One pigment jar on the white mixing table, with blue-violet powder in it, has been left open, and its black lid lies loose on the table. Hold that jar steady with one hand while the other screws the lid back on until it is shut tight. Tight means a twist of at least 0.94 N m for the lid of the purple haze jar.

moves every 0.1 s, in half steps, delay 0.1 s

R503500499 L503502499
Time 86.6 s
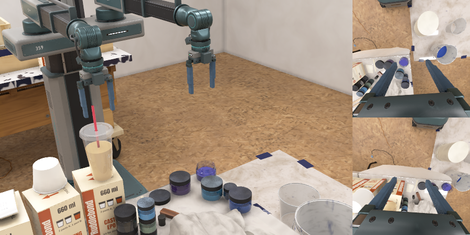C525 R426640561500600500585500553080e414577583 L511639601501600500585500553080e498577622

R508500498498498499500 L505502496497506498500
R516500493493492496500 L506502490491514495500
R525498489490486494500 L508500486485524494500
R531498485487482490500 L511498483480532491500
R535496483485482490500 L513494480475534491500
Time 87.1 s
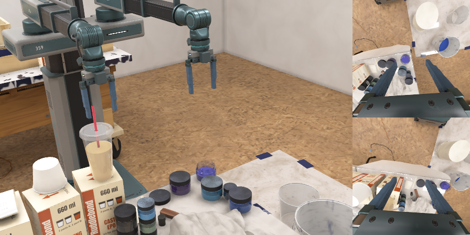C525 R431639559505600494580500561080e415577585 L512639598505599489592500539080e497577625

R535494483484480487500 L513492480473536492500
R535492483484480487500 L513488480473536494500
R535492483484480487500 L513486480472536496500
R535490483487480486500 L513484480474536497500
R535488483487480486500 L513482480473536499500
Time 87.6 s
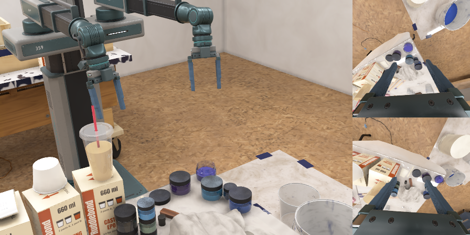C525 R439638555519597483567500574080e415577587 L515635593502593464600500507080e500577635

R535488483487482486500 L513478480472536501500
R535486483488482484500 L513476480473536503500
R535484483488480484500 L514474483474536506500
R535484483488480484500 L515470481474538506500
R534482484491480483500 L515468481473536508500
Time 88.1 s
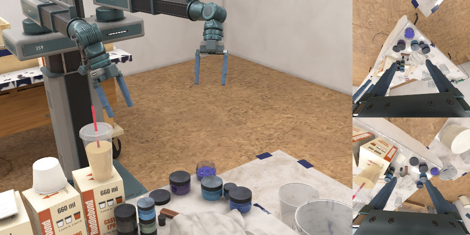C525 R448634550536590477553500585080e413577586 L518628588484582445596500473080e512577641

R534480484491480483500 L514466483475536509500
R533478482491480483500 L514464483475536511500
R535478483492480482500 L515462481476536514500
R535476483492482482500 L515460481478538515500
R534476484492482482500 L516458484477536517500
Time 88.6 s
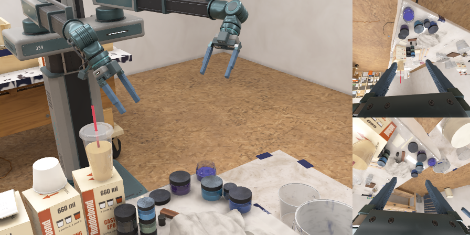C525 R456628546554582479537500593080e411577582 L521618583457566438582500443080e531577639

R531476485494482483500 L515460485481532517500
R526480487496484486500 L512466486485528515500
R523482488498488487500 L511472488488524514500
R519484490497490489500 L510474490489520512500
R518486492499490490500 L509478491491518511500
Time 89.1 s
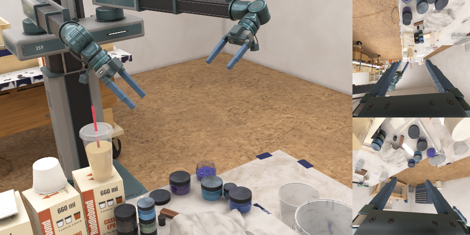C525 R462623543566573483524500597080e410577576 L524609580435551444565500424080e547577631

R515488494498492492500 L508484493493514508500
hold
L503498499499502502500
hold
hold
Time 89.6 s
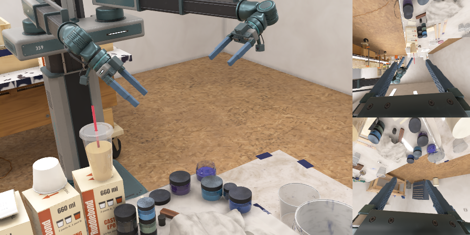C525 R464621542569571485521500598080e410577574 L525606579430547447560500420080e551577629

hold
hold
R505502498 L505504498
hold
R504500500
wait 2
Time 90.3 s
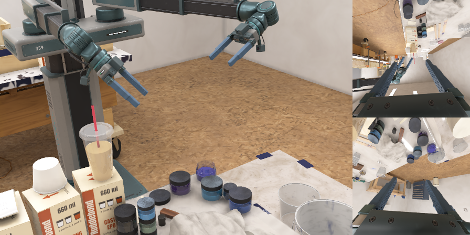C525 R464621542569570485521500598080e410577574 L525606579430547447560500420080e551577628

hold
R503504499 L503506499
R503510499 L503512499
R503518499e497516496 L503520499e497516498
R504526500e497524496 L503528499e497524498
R504534500e497534496 L503536499e497534498
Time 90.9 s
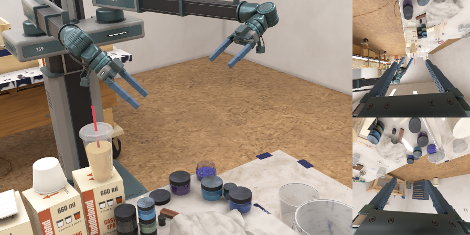C525 R464624542569571485521500598080e410581574 L525609579430547447560500420080e551581628

R503542499e497540496 L503544499e497540498
R503548499e500544496 L503550499e497544498
R503554499e503546495 L502556501e495546497
R503558499e503544495 L503560502e495544497
R503556499e502544497 L504556500e495544497
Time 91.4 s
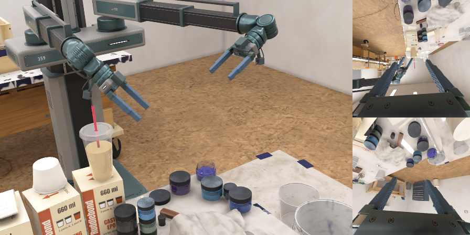C525 R464636542569571485521500598080e411592574 L525621579430548447560500420080e551592628

R502554501e500544496 L503554499e497544496
R502552501e497544496 L503552499e497544498
R502554501e499544497 L503554499e497544498
R503552499e498544495 L503554499e497544498
R503552499e498544495 L503554499e497544498
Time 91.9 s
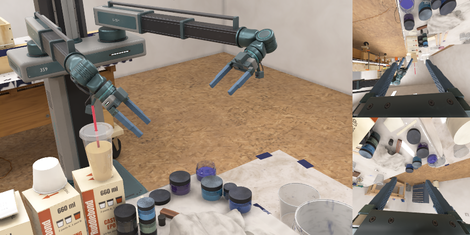C525 R464649542568572485521500598080e411605574 L525634579430549447560500420080e551605628

R503552499e497544496 L503554499e497544498
R503554499e499546497 L503554499e497546498
R503554499e499546497 L502554501e497546498
R502552501e497544496 L502554501e497544498
R502552501e497544496 L503554499e497544498
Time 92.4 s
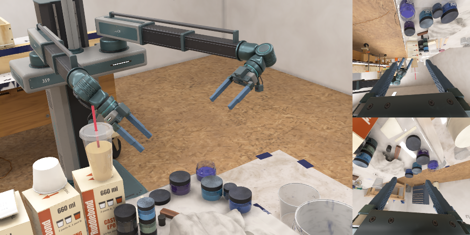C525 R464661542568572485521500598080e411617574 L525646579430549447560500420080e551617628

R503554499e497544496 L503554499e497544498
R503554499e500544496 L503554499e497544498
R503552499e497544496 L502552501e498544499
R502552501e497546496 L503552499e498546499
R501554498e497544496 L504554500e498544499
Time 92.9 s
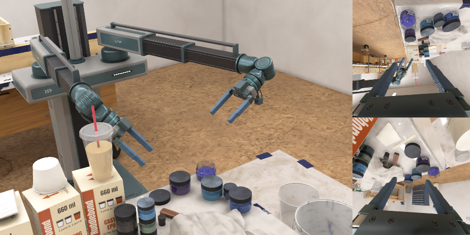C525 R464674542568572485521500598080e411630574 L525659579430549447560500420080e551630628

R503552499e497546496 L503552499e498546499
R503552499e497546496 L502552501e497546498
R502550501e497544498 L502552501e497544498
R502552501e499546497 L503554499e497546498
R502554501e499544497 L503554499e497544498
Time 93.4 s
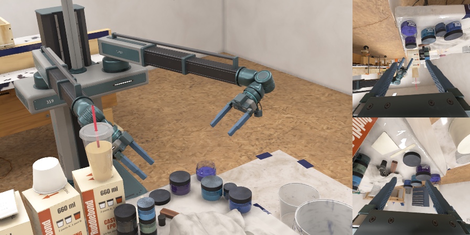C525 R464685542568572485521500598080e411640574 L525670579430549447560500420080e551640628

R503554499e500546496 L503554499e497546498
R503550499e497544496 L502550501e498544499
R503546499e495544497 L502546501e498544499
R500538500e492544498 L503540499e500544500
R500530500e494534499 L503530499e500534500
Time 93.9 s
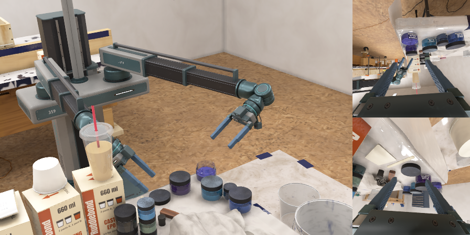C525 R464698542569571485521500598080e410655574 L525683579430548447560500420080e551655628

R502518501e497520498 L502520501e498520499
R504508500e499508497 L502510501e498508499
hold
hold
hold
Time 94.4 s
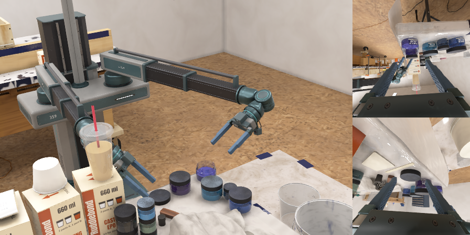C525 R464702542569571485521500598080e410657574 L525686579430547447560500420080e551657628

R514510496502500505500
R524518493503500511500
R533524491505500516500 L503504499
R533524491505500516500
R532524492504500518500
R527522492504500518500
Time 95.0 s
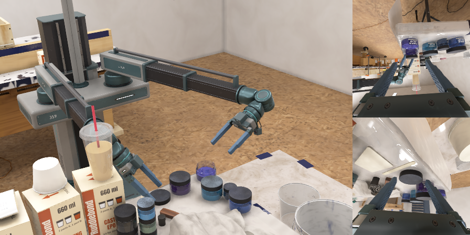C525 R471706540561578488521500598080e422657570 L525687579430547447560500420080e551657628

R521518496504500514500
R514512496501500510500
hold
hold
R504504500500498500460
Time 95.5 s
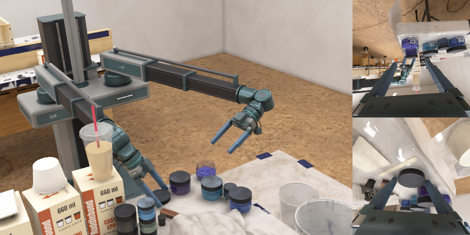C525 R474709539554584489521500598080e428657568 L525686579430547447560500420080e551657628

R504504500500498500460
R504504500500500500460
hold
hold
R505504498500500500460
R505504498500500500490
R505504498500500500490
R505504498500500500490
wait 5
R505500498 L503500499
R505486498e501482498 L503488499e498482499
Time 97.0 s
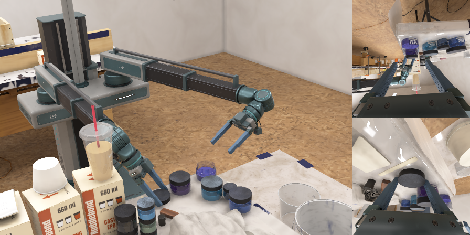C525 R474709539554583489521500598070e428657568 L525686579430547447560500420080e551657628

R505468498e501466498 L503468499e498466499
R502450501e494456499 L502452501e500456500
R502444501e491454500 L502446501e500454500
R500444500e491454500 L503446499e500454500
R500450500501500503500e497454498 L503454499e498454499
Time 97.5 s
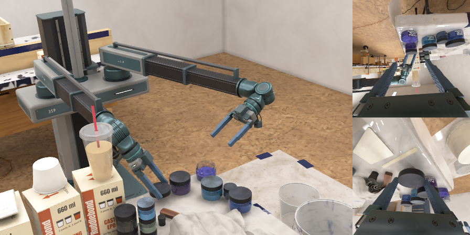C525 R475699539555583489521500598070e427646568 L525676579429546446560500420080e551646629

R502462501e505458496 L503466499e495458497
hold
R503496499
hold
hold
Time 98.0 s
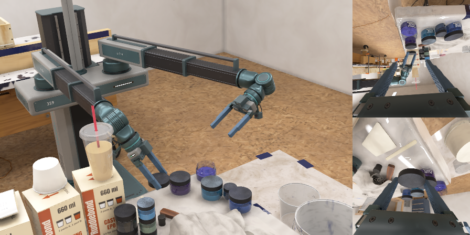C525 R475693539554584489521500598070e428641568 L525670579430547447560500420080e551641628

hold
R520500513
R540500527499498502500
R561500543 L502502501
R570500550
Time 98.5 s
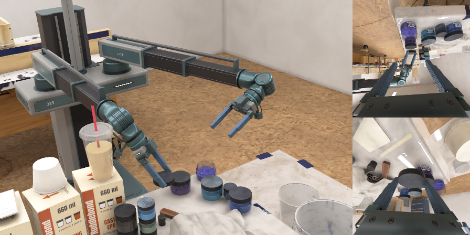C525 R482693544554584489520500598070e434641572 L525670579430547447560500420080e551641628

R575500555
R576500556
R575500555
R576500556
R577500554
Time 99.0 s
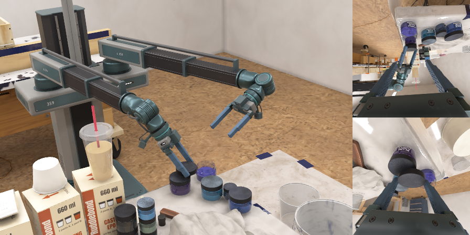C525 R501693559553584489520500598070e451641585 L525670579430547447560500420080e551641628

R574500552
R556500540
R536500527
R517500511
R507500504500498500500
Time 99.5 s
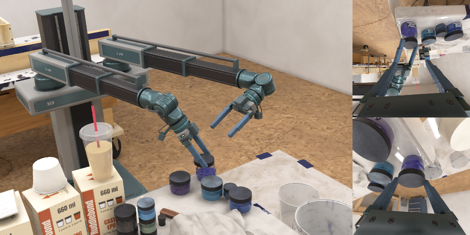C525 R513693569554584489520500598070e462641593 L525670579430547447560500420080e551641628

hold
hold
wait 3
R499502497
hold
hold
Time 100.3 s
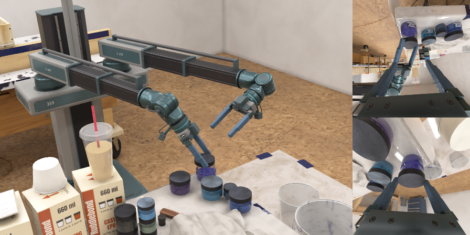C525 R513693569554584489519500598070e462641593 L525670579430547447560500420080e551641628

hold
R505500503
R508500502
hold
hold
hold
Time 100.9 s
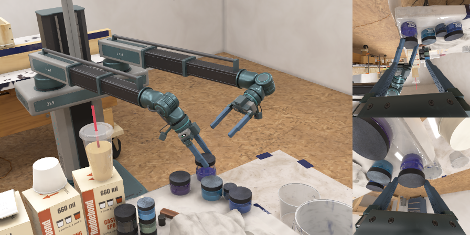C525 R514693569554584489519500598070e462641593 L525670579430547447560500420080e551641628

R502502501
hold
R502504501 L503504499
R503506499 L503508499
R503508499 L503510499
R503508499 L503510499
R500510500 L502510501
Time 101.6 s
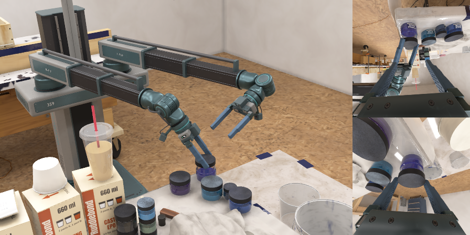C525 R514694569554584489519500598070e463642593 L525671579430547447560500420080e551642628

R500510500 L502510501
R503510499 L502512501
R503512499 L503512499
R503512499 L503512499
R502502501e498498499 L503502499e498498499
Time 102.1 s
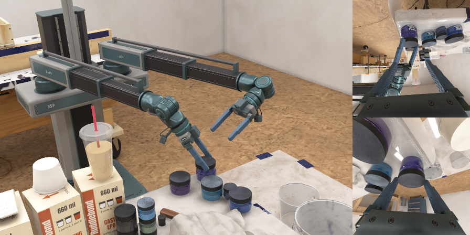C525 R514696569555583489519500598070e462645593 L525674579430547447560500420080e551645628

R503500499
hold
R503502499 L502502501
hold
hold
R504500500500500500500
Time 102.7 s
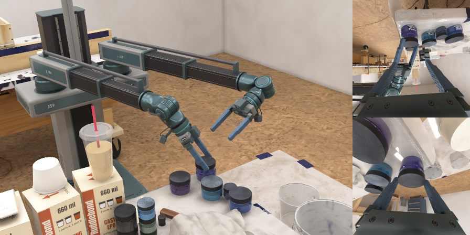C525 R514696569554584489519500598070e462644593 L525673579430547447560500420080e551644629

hold
R504500500
hold
hold
R503500499500500500500
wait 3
R503502499 L503504499
R503504499 L503506499
R502508501 L503508499
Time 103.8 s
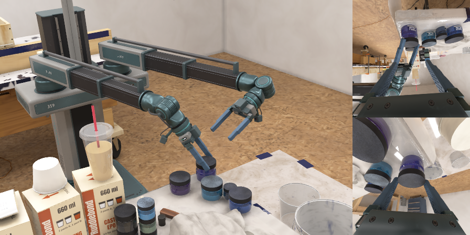C525 R515696569554583489519500598070e463644593 L525673579430547447560500420080e551644629

R502510501 L503510499
R502510501 L502512501
R503510499 L502512501
R503510499 L503510499
R503508499 L503510499
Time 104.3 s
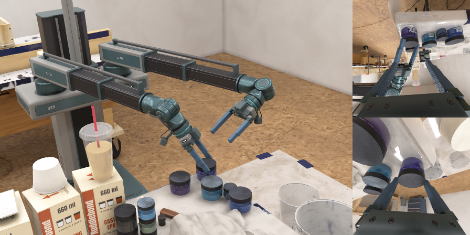C525 R515698569554583489519500598070e463646593 L525675579430547447560500420080e551646628

R503502499 L503502499
hold
hold
hold
hold
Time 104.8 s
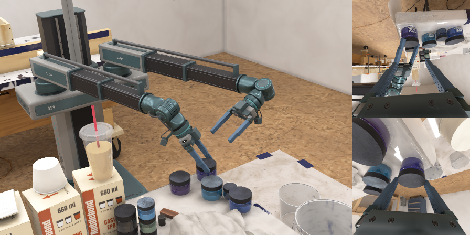C525 R515698569554583489519500598070e463646593 L525675579430547447560500420080e551646629

hold
L503504499
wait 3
R503502499500500500510
R503500499
R497490501498500492500
R495478502496498482500
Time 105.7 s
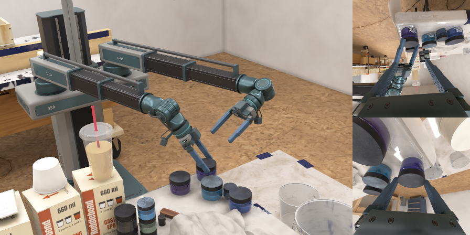C525 R515698569555583489519500598079e463646593 L525676579430547447560500420080e551646629

R489464503494498474500
R489454503492496468500 L502502501
R489446503494496465500
R488442500494494465500
R488440500494494465500 L497502496
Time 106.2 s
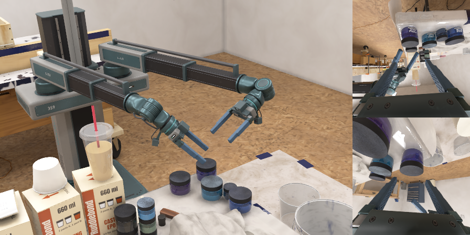C525 R511685569577562488515500599080e446646596 L525675580430547447560500420080e551646629

R490436501494494465500 L493500492
R491434500494492465500 L485498485499502502500
R491432500496492466500 L480498482498504503500
R491430500497490464500 L474496477
R491430500498490467500 L472496476498502503500
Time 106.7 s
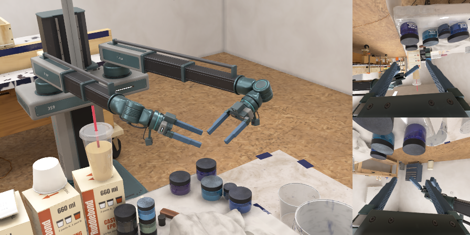C525 R508668570593535492509500600080e434646594 L520674576428546448559500419080e548646625

R496446500498492474500 L477496480498502503500
R498462499499494481500 L484498487
R500480500 L495500493499502502500
hold
L503502499
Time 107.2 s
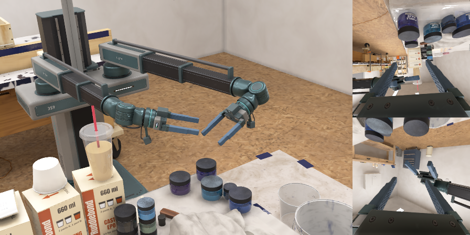C525 R506659569598521496504500600080e430646592 L516673572426544448557500418080e545646621

hold
hold
hold
R504500500
R506500501
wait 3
R502504501 L503506499
R502514501e498514499 L503516499e497514498
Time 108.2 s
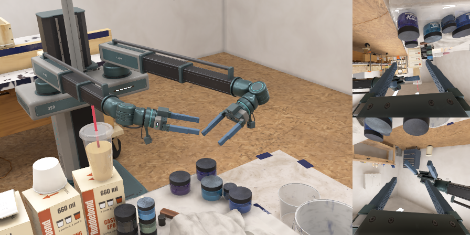C525 R507659570598521496504500600080e431646592 L516673572426544448557500418080e545646621

R503528499e498528499 L500530500e497528498
R503542499e498538499 L500544500e496538500
R503554499e498544499 L503554499e497544498
R503558499e500546500 L503560499e495546497
R503556499e500546500 L503558499e495546497
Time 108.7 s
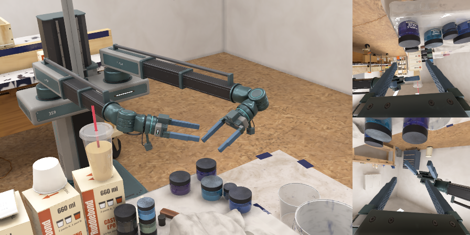C525 R507669570598522496504500600080e431657592 L516683572427545449557500418080e545657621

R502554501e498544499 L503556499e497544498
R502552501e498544499 L503554499e497544498
R503552499e498544499 L502554501e496544500
R503550499e498544499 L502552501e497544501
R503550499e498544499 L502552501e498544499
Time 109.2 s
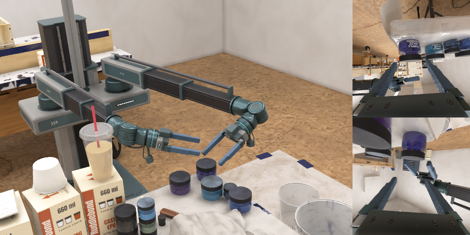C525 R507682570597523496504500600080e431669592 L516696572427546449557500418080e545669621

R502550501e498546499 L503552499e498546499
R502546501e498544499 L503548499e498544499
R503538499e496546500 L503540499e500546500
R503524499e497530498 L502526501e499530502
hold
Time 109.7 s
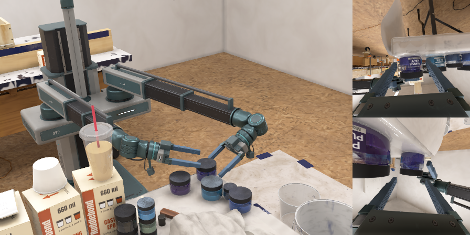C525 R507693570598521496504500600080e431680592 L516707572426544448557500418080e545680621

hold
L503502499
hold
hold
R513506498499500502500 L492504493
R524510497500500504500 L480504487
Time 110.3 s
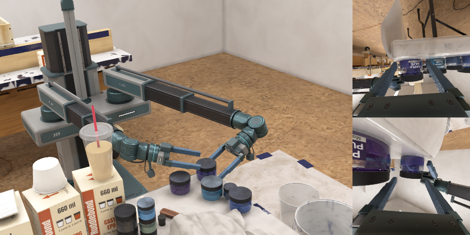C525 R507693570598521496504500600080e431680592 L516707572426544448557500418080e545680621

R531514497501500507500 L473504483500500500500
R531516497501500507500 L473504483
R527514497 L476504485
R520510497500500504500 L485504490
hold
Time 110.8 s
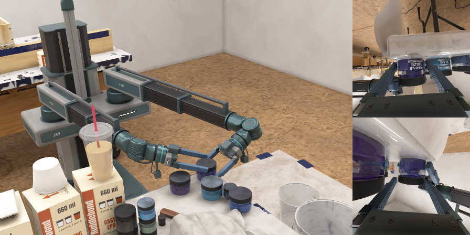C525 R514696569597525496504500600080e437680591 L510708568427544448557500418080e539680618

hold
R502500501502500501460 L500502500500500500460
R502500501502500501460 L500502500500500500460
R503500499499500502460 L502502501500500500460
hold
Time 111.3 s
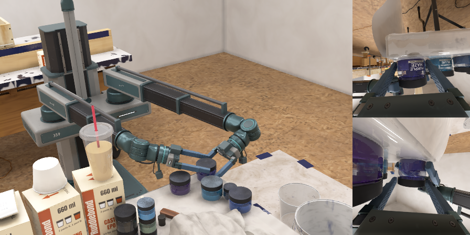C525 R515697569596526496504500600080e438680591 L509708568427544448558500418077e538680618

L503502499500500500460
R501502498500500500460 L501502498500500500490
R503500499500500500490 L502502501500500500490
R502500501500500500490 L502502501500500500490
R502500501500500500490
hold
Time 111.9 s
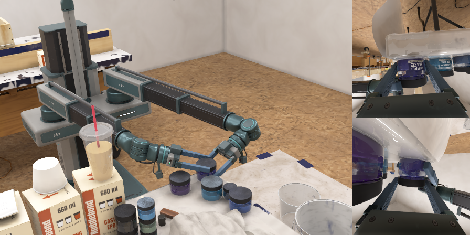C525 R515697569596526496504500600070e439680591 L509708568427544448558500418070e538680618

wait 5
R501502498
hold
hold
R501500498500520500500
R502502497500542500500
R501502498502550501500
R499502497502548501500
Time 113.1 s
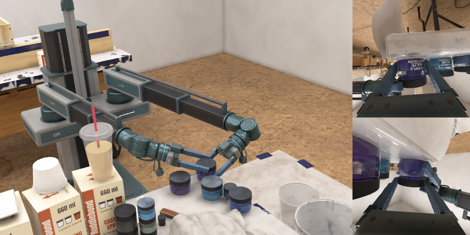C525 R515697569594526478522500597070e440680603 L509708568427544448557500418070e538680618

R499504497499544502500
R499504497502538501500
R501504498502532501500
R501502498502528501500
R501504498502526501500
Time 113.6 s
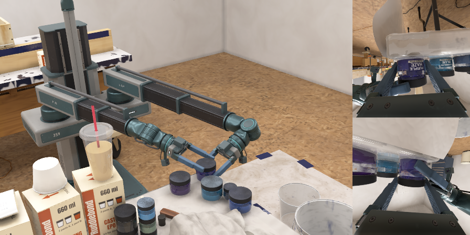C525 R514697568580526446556500583070e446680619 L509708568426544449557500418070e538680618

R502504501502524501500
R502504501502522501500
R502504501502526501500
R500504500502530501500
R500504500502532501500
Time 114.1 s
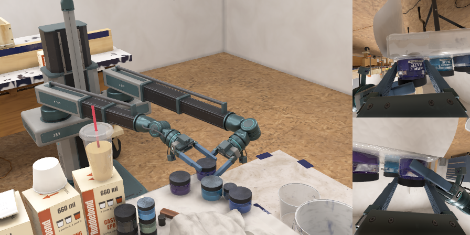C525 R514697568568526431571500570070e452680626 L509708568426544449557500418070e538680618

R501504498502536501500
R501504498502542501510
R500502500500534500500
hold
R502504501502490501500
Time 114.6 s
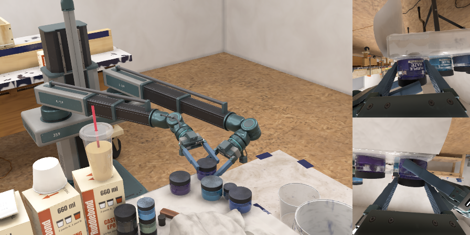C525 R513697567541526413590500543070e466680635 L509708568426544449557500418070e539680618

R505504503502466501500
R502502501500460500500
R502500501500462500500
R504502500500466500500
R503500499500470500500
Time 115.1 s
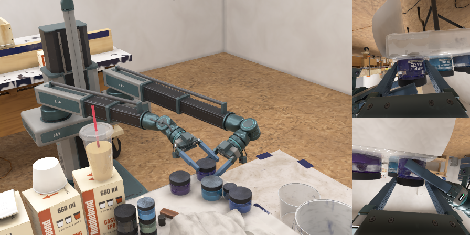C525 R514697568564526428575500566080e453680627 L509708568427544448558500418070e538680618

R502500501500474500500
R502500501500476500500
R503502502500476500500
R504502500500474500500
R505502503500472500500
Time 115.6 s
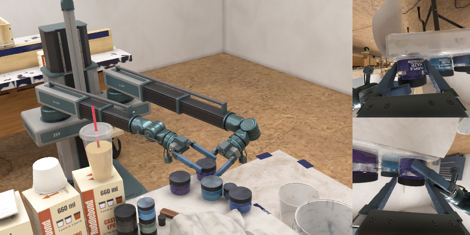C525 R514697568579526444558500581080e445680618 L509708568427544448558500418070e538680618

R505500503500468500500
R505500503500464500500
R505500503500458500500
R505500503500452500500
R503500504500450500500
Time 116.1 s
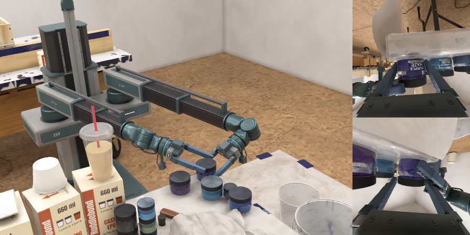C525 R515697569592526472529500596080e439680602 L509708568427544448558500418070e538680618

R501502503499458502460
R502502501499476502460
R503502502500492500460
hold
R503502499500510500460
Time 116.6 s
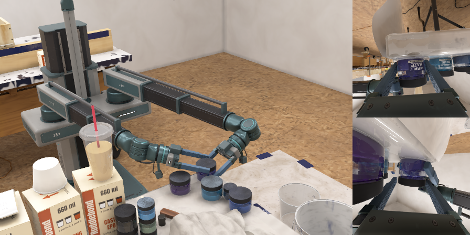C525 R515697569596526495505500600072e438680592 L509708568427544448558500418070e538680618

R502502497500530500490
R502502497502544501490
R500504496502548501490
R500504496501546503500
R502504497499540502500
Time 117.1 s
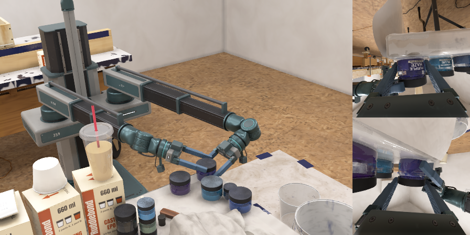C525 R514697568590526466535500594071e441680610 L509708568426544449557500418070e538680617

R501504498502536501500
R501504498502532501500
R501504498502526501500
R503504499502524501500
R502504501502524501500
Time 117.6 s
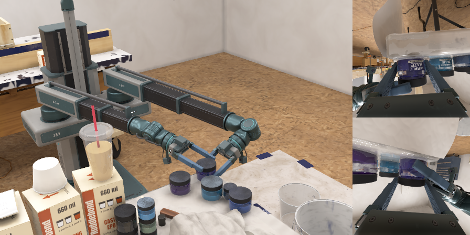C525 R514697568576526441561500579071e448680622 L509708568427544449557500418070e538680618

R502504501502524501500
R503504499502528501500
R503504499502530501500
R503504499502534501500
R501504498502540501500
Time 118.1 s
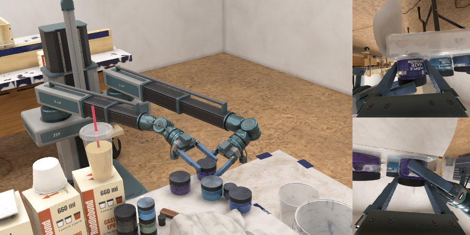C525 R514697567559526424579500561071e458680631 L509708568427544449557500418070e539680618

R500502500500540500510
R502502501500524500500
R503502502502502501500
R505504503503476499500
R504504500502462501500
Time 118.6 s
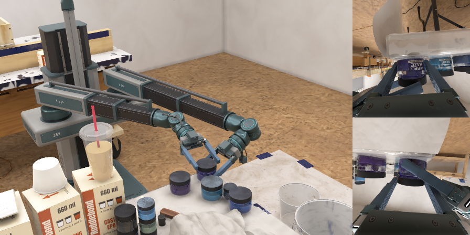C525 R514697568544526414589501546080e463680634 L509708568427544448557500418070e538680618

R502500501500460500500
R503500502500464500500
R503500502500468500500
R504500500500472500500
R503500499500476500500
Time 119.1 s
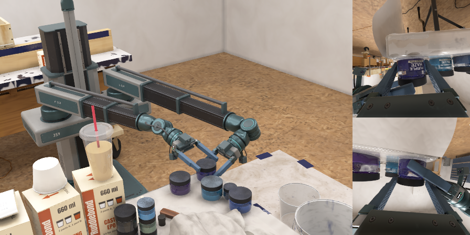C525 R514697568567527431571500570080e452680626 L509708568427544448558500418070e538680618

R503500502500476500500
R503500502500476500500
R505502503500472500500
R503502502500470500500
R505500503500466500500
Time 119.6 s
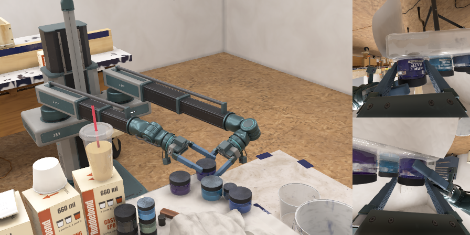C525 R514697568583526450552500586080e443680615 L509708568427544448558500418070e538680618

R505500503500460500500
R505500503500454500500
R503500504498450499500
R503500504499452502460
R502502501499468502460
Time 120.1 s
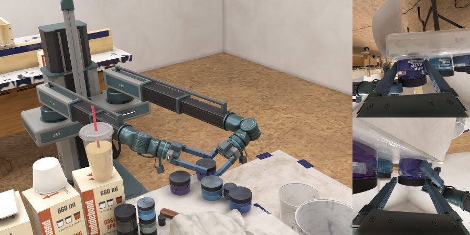C525 R514696569595526485515500599080e438680595 L509708568427544448558500418070e538680618

R502502501500484500460
hold
hold
R503502499500500500490
R503502499500500500490
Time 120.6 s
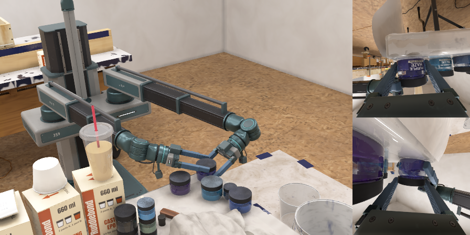C525 R514697569596526496504500600071e438680591 L509708568427544448558500418070e538680618

R503502499500500500490
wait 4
R503502499500502500500
R503502499500506500500
R504502497500522500500
R502502497501540503500
R502504497501548503500
R502504497501548503500
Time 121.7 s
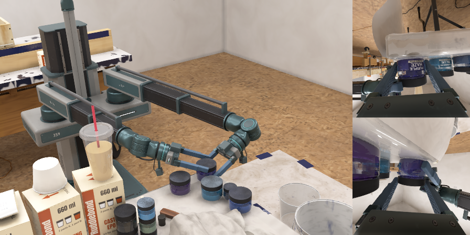C525 R514697569595526481519500598071e439680599 L509708568427544449557500418070e538680617

R502504497501542503500
R502504497501536503500
R501504498502532501500
R501504498502528501500
R503504499502524501500
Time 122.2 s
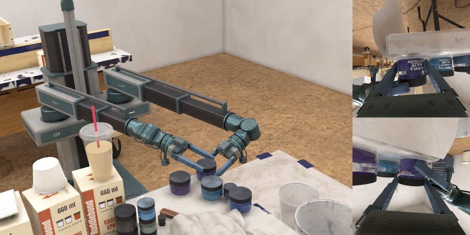C525 R514697568580526446556500583071e446680619 L509708568426544449557500418070e538680618

R503504499502524501500
R503504499502524501500
R503504499502526501500
R503504499502530501500
R503504499502532501500
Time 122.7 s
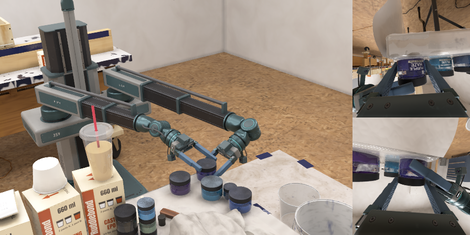C525 R514697568565526429574500568071e454680628 L509708568427544449557500418070e539680618

R501504498502538501500
R501504498502542501510
R503502499502532501500
hold
R503504499502486501500
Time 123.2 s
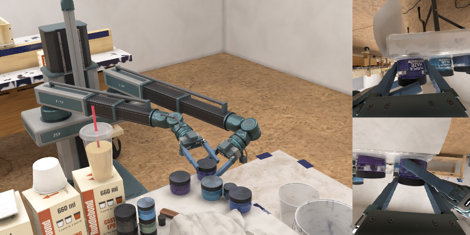C525 R514697567541526413590500543080e467680635 L509708568427544448557500418070e538680618

R503504502502464501500
R502502501500460500500
R503500502500464500500 L503502499
R503500502500466500500
R503500502500470500500
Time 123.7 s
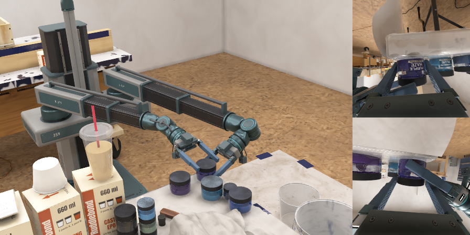C525 R514697568562527426577500564080e455680629 L509708568427544448558500418070e538680618

R503500502500474500500
R504500500500476500500
R502500501500476500500
R503502502500474500500
R505502503500470500500
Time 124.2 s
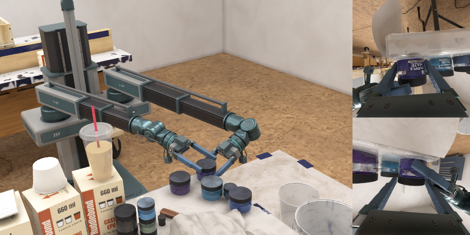C525 R514696568578526443560500580080e446680620 L509708568427544448558500418070e538680618

R505500503500468500500
R505500503500464500500
R505500503500456500500
R503500502500452500500
R503500504500450500500
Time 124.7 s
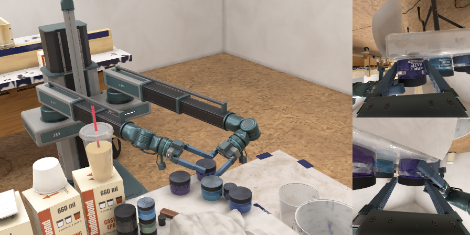C525 R514697568593526474528500596080e439680601 L509708568427544448558500418070e538680618

R503502504499460502460
R502502501499478502460
R503502502499492502460
R503502502500500500500
R503502499500514500490
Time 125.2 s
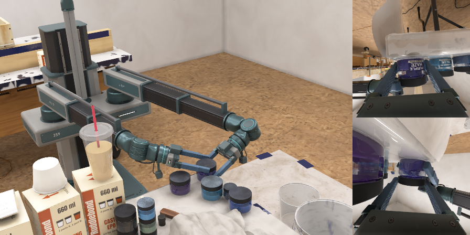C525 R515697569596526496504500600071e438680591 L509708568427544448558500418070e538680618

R502502497500532500490
R502502497502544501490
R502504497502548501500
R502502497499546502500
R501504498499540502500
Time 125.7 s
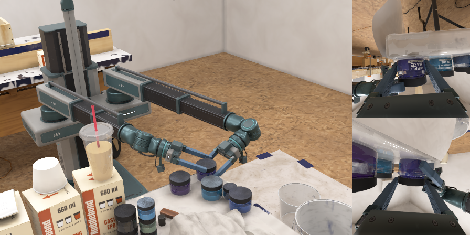C525 R514697568590526465537500593071e441680610 L509708568426544449557500418070e538680617

R501504498502534501500
R501504498502530501500
R503504499502526501500
R503502499502524501500
R503504499502522501500
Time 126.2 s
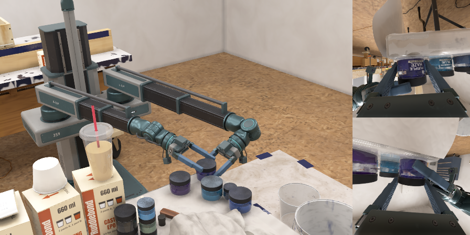C525 R514697568576526440562500579071e448680622 L509708568426544449557500418070e538680618

R502504501502524501500
R502504501502528501500
R503504499502532501500
R503504499502536501500
R501504498502540501500
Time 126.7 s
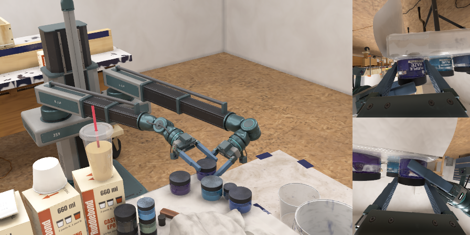C525 R514697567558526423580500560071e458680631 L509708568427544449557500418070e539680618

R500502500500538500510
R502502501500522500500
R504502500500500500500
R506504501503474499500
R507504504502460501500
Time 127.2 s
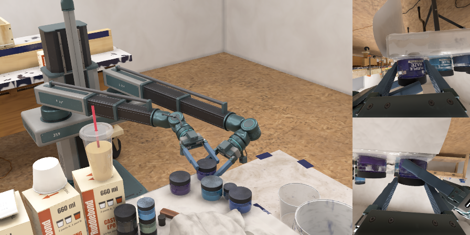C525 R514697567544526414589501546074e463680633 L509708568427544448558500418070e538680618

R502500501500460500500
R503500502500466500500
R503500502500468500500
R503500502500472500500
R503500499500476500500
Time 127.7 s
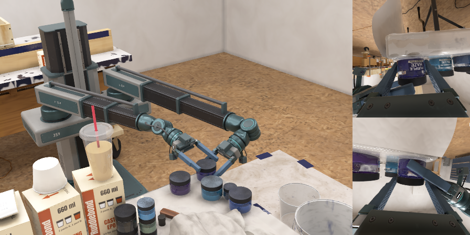C525 R514697568570526433569500572080e450680624 L509708568427544448558500418070e538680618

R503502502500476500500
R502502501500476500500
R503500502500472500500
R505500503500468500500
R505500503500466500500
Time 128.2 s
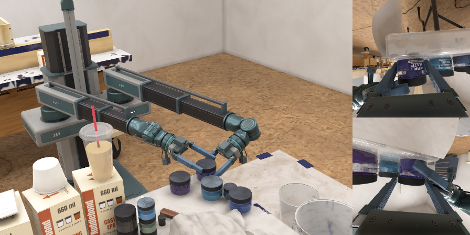C525 R514697568583526451551500586080e443680614 L509708568427544448558500418070e538680618

R505500503500460500500
R505500503500454500500
R504500505500450500500
R503502504499452502460
R502502501499468502460
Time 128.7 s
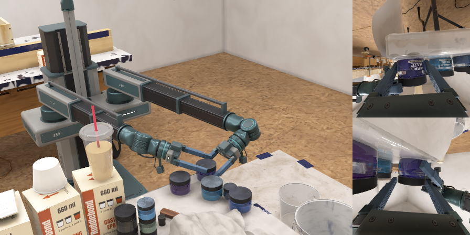C525 R514697569596526486514500599080e438680594 L509708568427544448558500418070e538680618

R502502501500486500460
hold
hold
R503502499500500500490
R503502499500500500490
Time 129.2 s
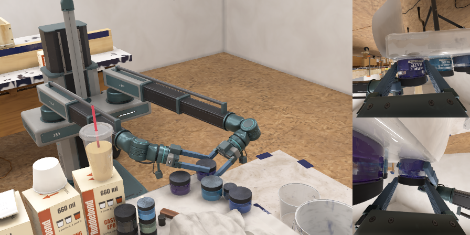C525 R514697569596526496504500600071e438680591 L509708568427544448558500418070e538680618

R503502499500500500490
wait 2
R503502499500502500500
R503502499500506500500
R501502498500522500500
R502502497500540500500
R502502497501548503500
R502504497501548503500
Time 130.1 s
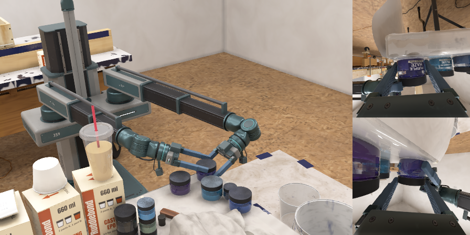C525 R514697569594526477524500597071e440680604 L509708568426544449557500418070e538680617

R500504496501544503500
R501504498502538501500
R501504498502532501500
R503504499502528501500
R503504499502524501500
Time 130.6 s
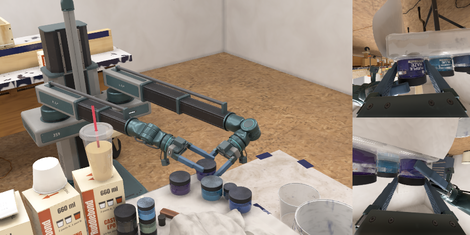C525 R514697568580526445557500582071e446680620 L509708568426544449557500418070e538680617

R503504499502522501500
R502504501502524501500
R502504501502526501500
R503504499502530501500
R501504498502532501500
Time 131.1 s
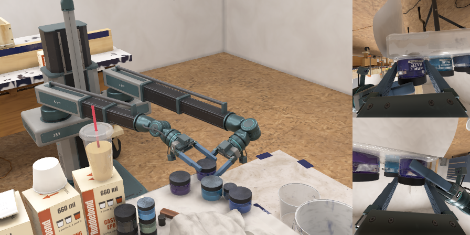C525 R514697568565526429574500568071e454680628 L509708568426544449557500418070e539680618

R501504498502538501500
R501504498502542501510
R502502501500532500500
hold
R503504502502486501500
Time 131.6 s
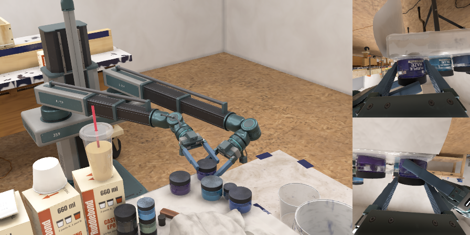C525 R513696567541526413591501542071e466680635 L509708568426544449557500418070e539680618

R505504503502466501500
R505504503503460499500
R505502503502462501500 L501502498500500500500
R505502503500466500500 L501502498
R502502501500470500500
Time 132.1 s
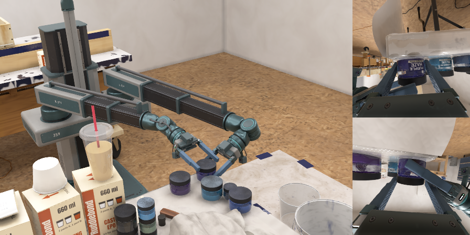C525 R514697568564526428575500566080e453680627 L509708568427544448558500418070e538680618

R502502501500474500500
R503500499500476500500
R504500500500476500500
R503502502500474500500
R503502502500472500500
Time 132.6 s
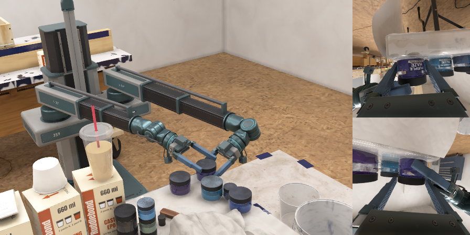C525 R514696568579526445557500582080e445680618 L509708568427544448558500418070e538680618

R503500502500470500500
R505500503500464500500
R504500505500456500500
R504500505500452500500
R503502504499452502460
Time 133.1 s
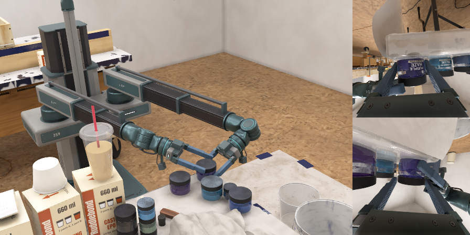C525 R514697568593526473528500596080e439680602 L509708568427544448558500418070e538680618

R503502502499466502460
R502502501500484500460
hold
R503502499500502500500
R504502497500518500490
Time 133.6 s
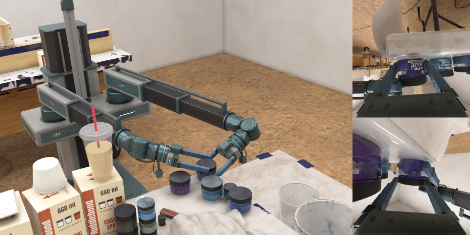C525 R514697569596526492508500600071e438680594 L509708568427544448558500418070e538680618

R502502497502538501490
R502504497502548501490
R502504497501548503500
R502504497499542502500
R501504498502534501500
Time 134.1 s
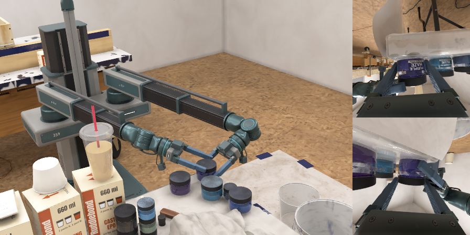C525 R514697568589526463538500592071e441680609 L509708568427545449557500418070e538680617

R501504498502530501500
R501504498502528501500
R503504499502524501500
R503504499502522501500
R503504499502524501500
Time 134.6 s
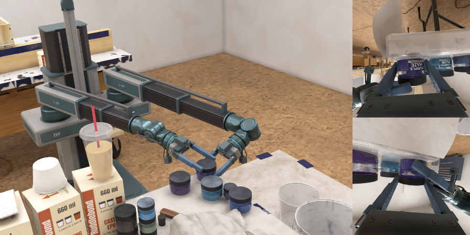C525 R514697568575526440562500578071e448680621 L509708568427545449557500418070e538680618

R503502499502524501500
R502502501500516500500
hold
hold
hold
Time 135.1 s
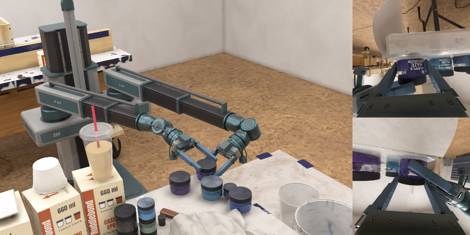C525 R514697568565526429574500568071e453680627 L509708568427544448557500418070e538680618

R504504500502516501500
R503504499502530501500
R502504501502534501500
R500502500502532501500
R503502499500528500500
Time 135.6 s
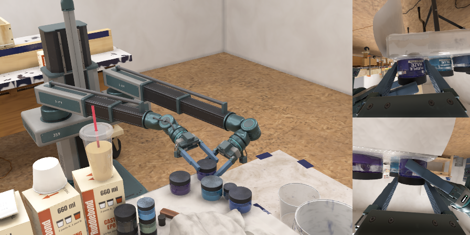C525 R513697567550526418585500552071e462680633 L509708568426544449557500418070e539680617

R503502499500526500500
R502502501501520498500
hold
hold
R503502502501504498510
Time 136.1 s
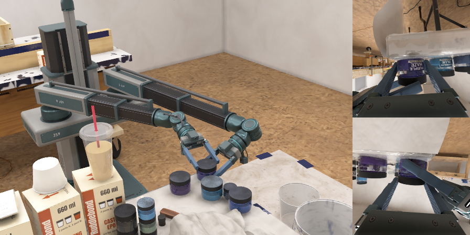C525 R513697567539526412591500540071e467680635 L509708568425544450556500417070e539680617

hold
hold
hold
hold
hold
hold
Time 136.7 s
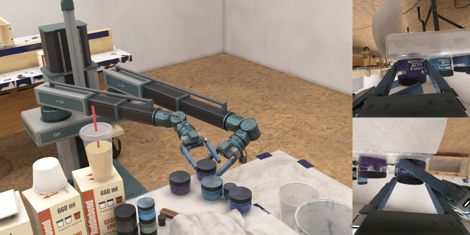C525 R513697568538526411592500539080e468680636 L509708568427544448558500418070e538680618

R504502497499486502500
R503502499499466502500
R502500501500456500500
R503500504500458500500
R503500502500462500500
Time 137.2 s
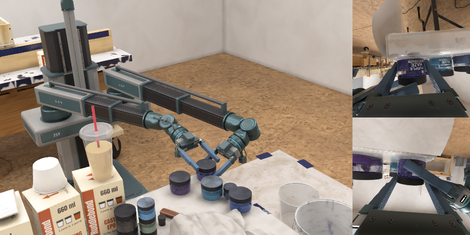C525 R514697568560527425578500562080e456680629 L509708568427544448558500418070e538680618

R504500500500468500500
R503500499500474500500
R502502501499476502500
R503502502499478502460
R503502502500484500460
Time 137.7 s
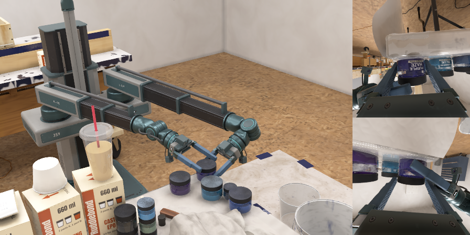C525 R514697568575526440562500578080e448680622 L509708568427544448558500418070e538680618

R503502502500492500460
hold
R503502499500502500500
R503502499502508501460
R503502499502514501490
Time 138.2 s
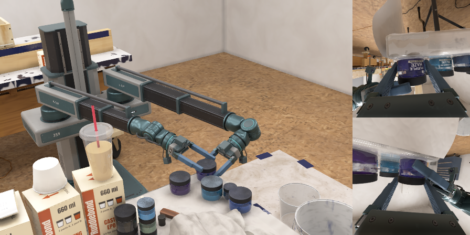C525 R514697568578526443559500581071e446680620 L509708568426544449557500418070e538680618

R503502499502520501490
R503502499500522500490
R501502498500518500500
hold
hold
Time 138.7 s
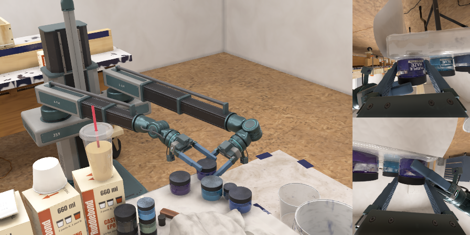C525 R514696568571526435568501574071e450680625 L509708568425544451554500416070e540680616

hold
hold
R502504497502512501500
R502504497502518501500
R501502498502518501500
hold
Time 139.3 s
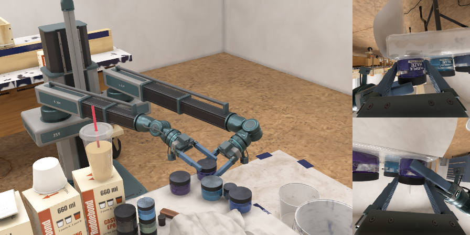C525 R514697568568526431571501571071e451680626 L509708568425544451554500416070e540680616

hold
hold
R503502499500500500500
hold
R502502501
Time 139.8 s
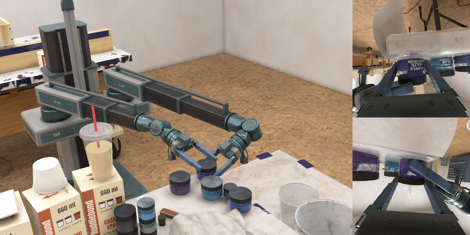C525 R514696568569526432570501571071e452680626 L509708568425544450555500417070e540680617

hold
R502502501500504500510 L500504496502494501510
hold
hold
hold
hold
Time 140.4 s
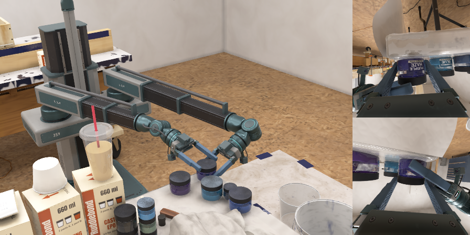C525 R514696568568526432571501571080e451680626 L509708568426544449556500417079e539680617

hold
R501502498500502500500 L503502499500498500500
R494498506499506497500 L510500506
R485490515497508496500 L524498515499500502500
R475486529494506494500 L538496526498500503500
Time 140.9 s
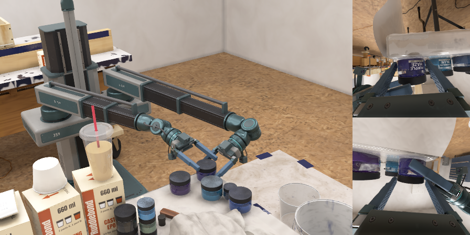C525 R512695570566524429573500568080e451680629 L511707569426544448558500418080e540680619

R466484541494502494500 L549494532498500503500
R467488539496500495500 L544494529498500503500
R476492528497500498500 L532496520
R490498515 L517500510499500502500
hold
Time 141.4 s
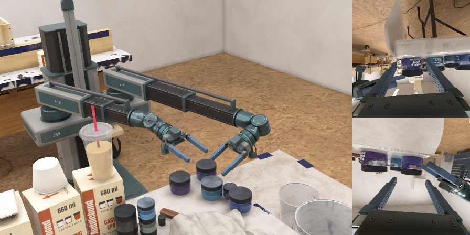C525 R505692578566520427574500567080e443680638 L520706575426541448558500418080e549680625

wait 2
R501500498
R501498498 L503500499
R503490499e498488499 L503490499e498488499
R503474499e498472499 L502476501e497472501
R502456501e498460499 L502458501e497460501
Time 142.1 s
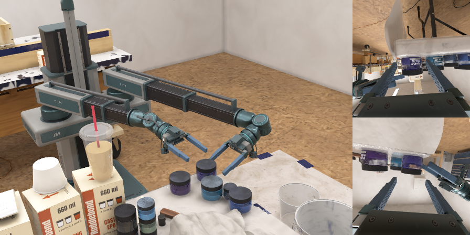C525 R505691578566520427574500567080e443678638 L520704575425541448558500418080e549678625

R502446501e497456501 L503448499e500456500
R503444499e497454501 L503446499e502454501
R503450499e498456499 L503450499e500456500
R503452499e498456499 L503452499e497456501
R503458499e498456499 L503458499e497456498
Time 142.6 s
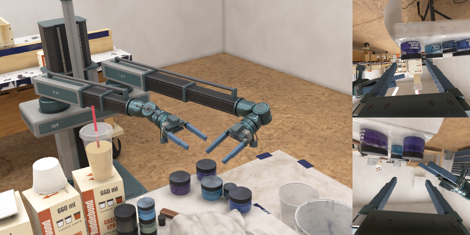C525 R505678578566518427574500567080e443665638 L520691575425540447558500418080e549665625

R503470499e499462497 L502472501e494462499
hold
hold
hold
hold
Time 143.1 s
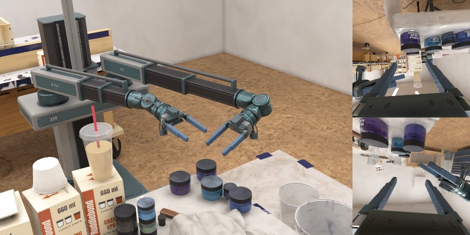C525 R505672578566520427574500567080e443660638 L520686576426541448558500418080e549660625

hold
hold
hold
hold
hold
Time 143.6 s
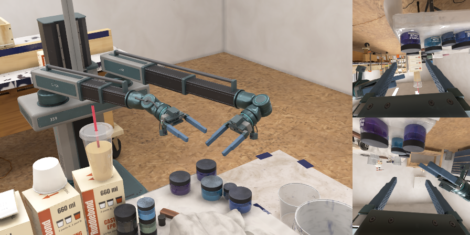C525 R505672578566520427574500567080e443660638 L520686576426541448558500418080e549660625

hold
hold
hold
hold
hold
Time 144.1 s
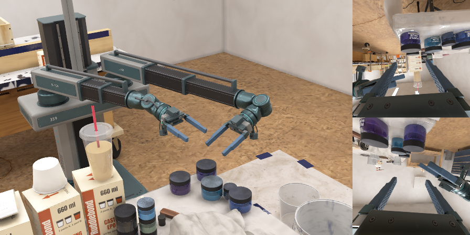C525 R505672578566520427574500567080e443660638 L520686576426541448558500418080e549660625

done
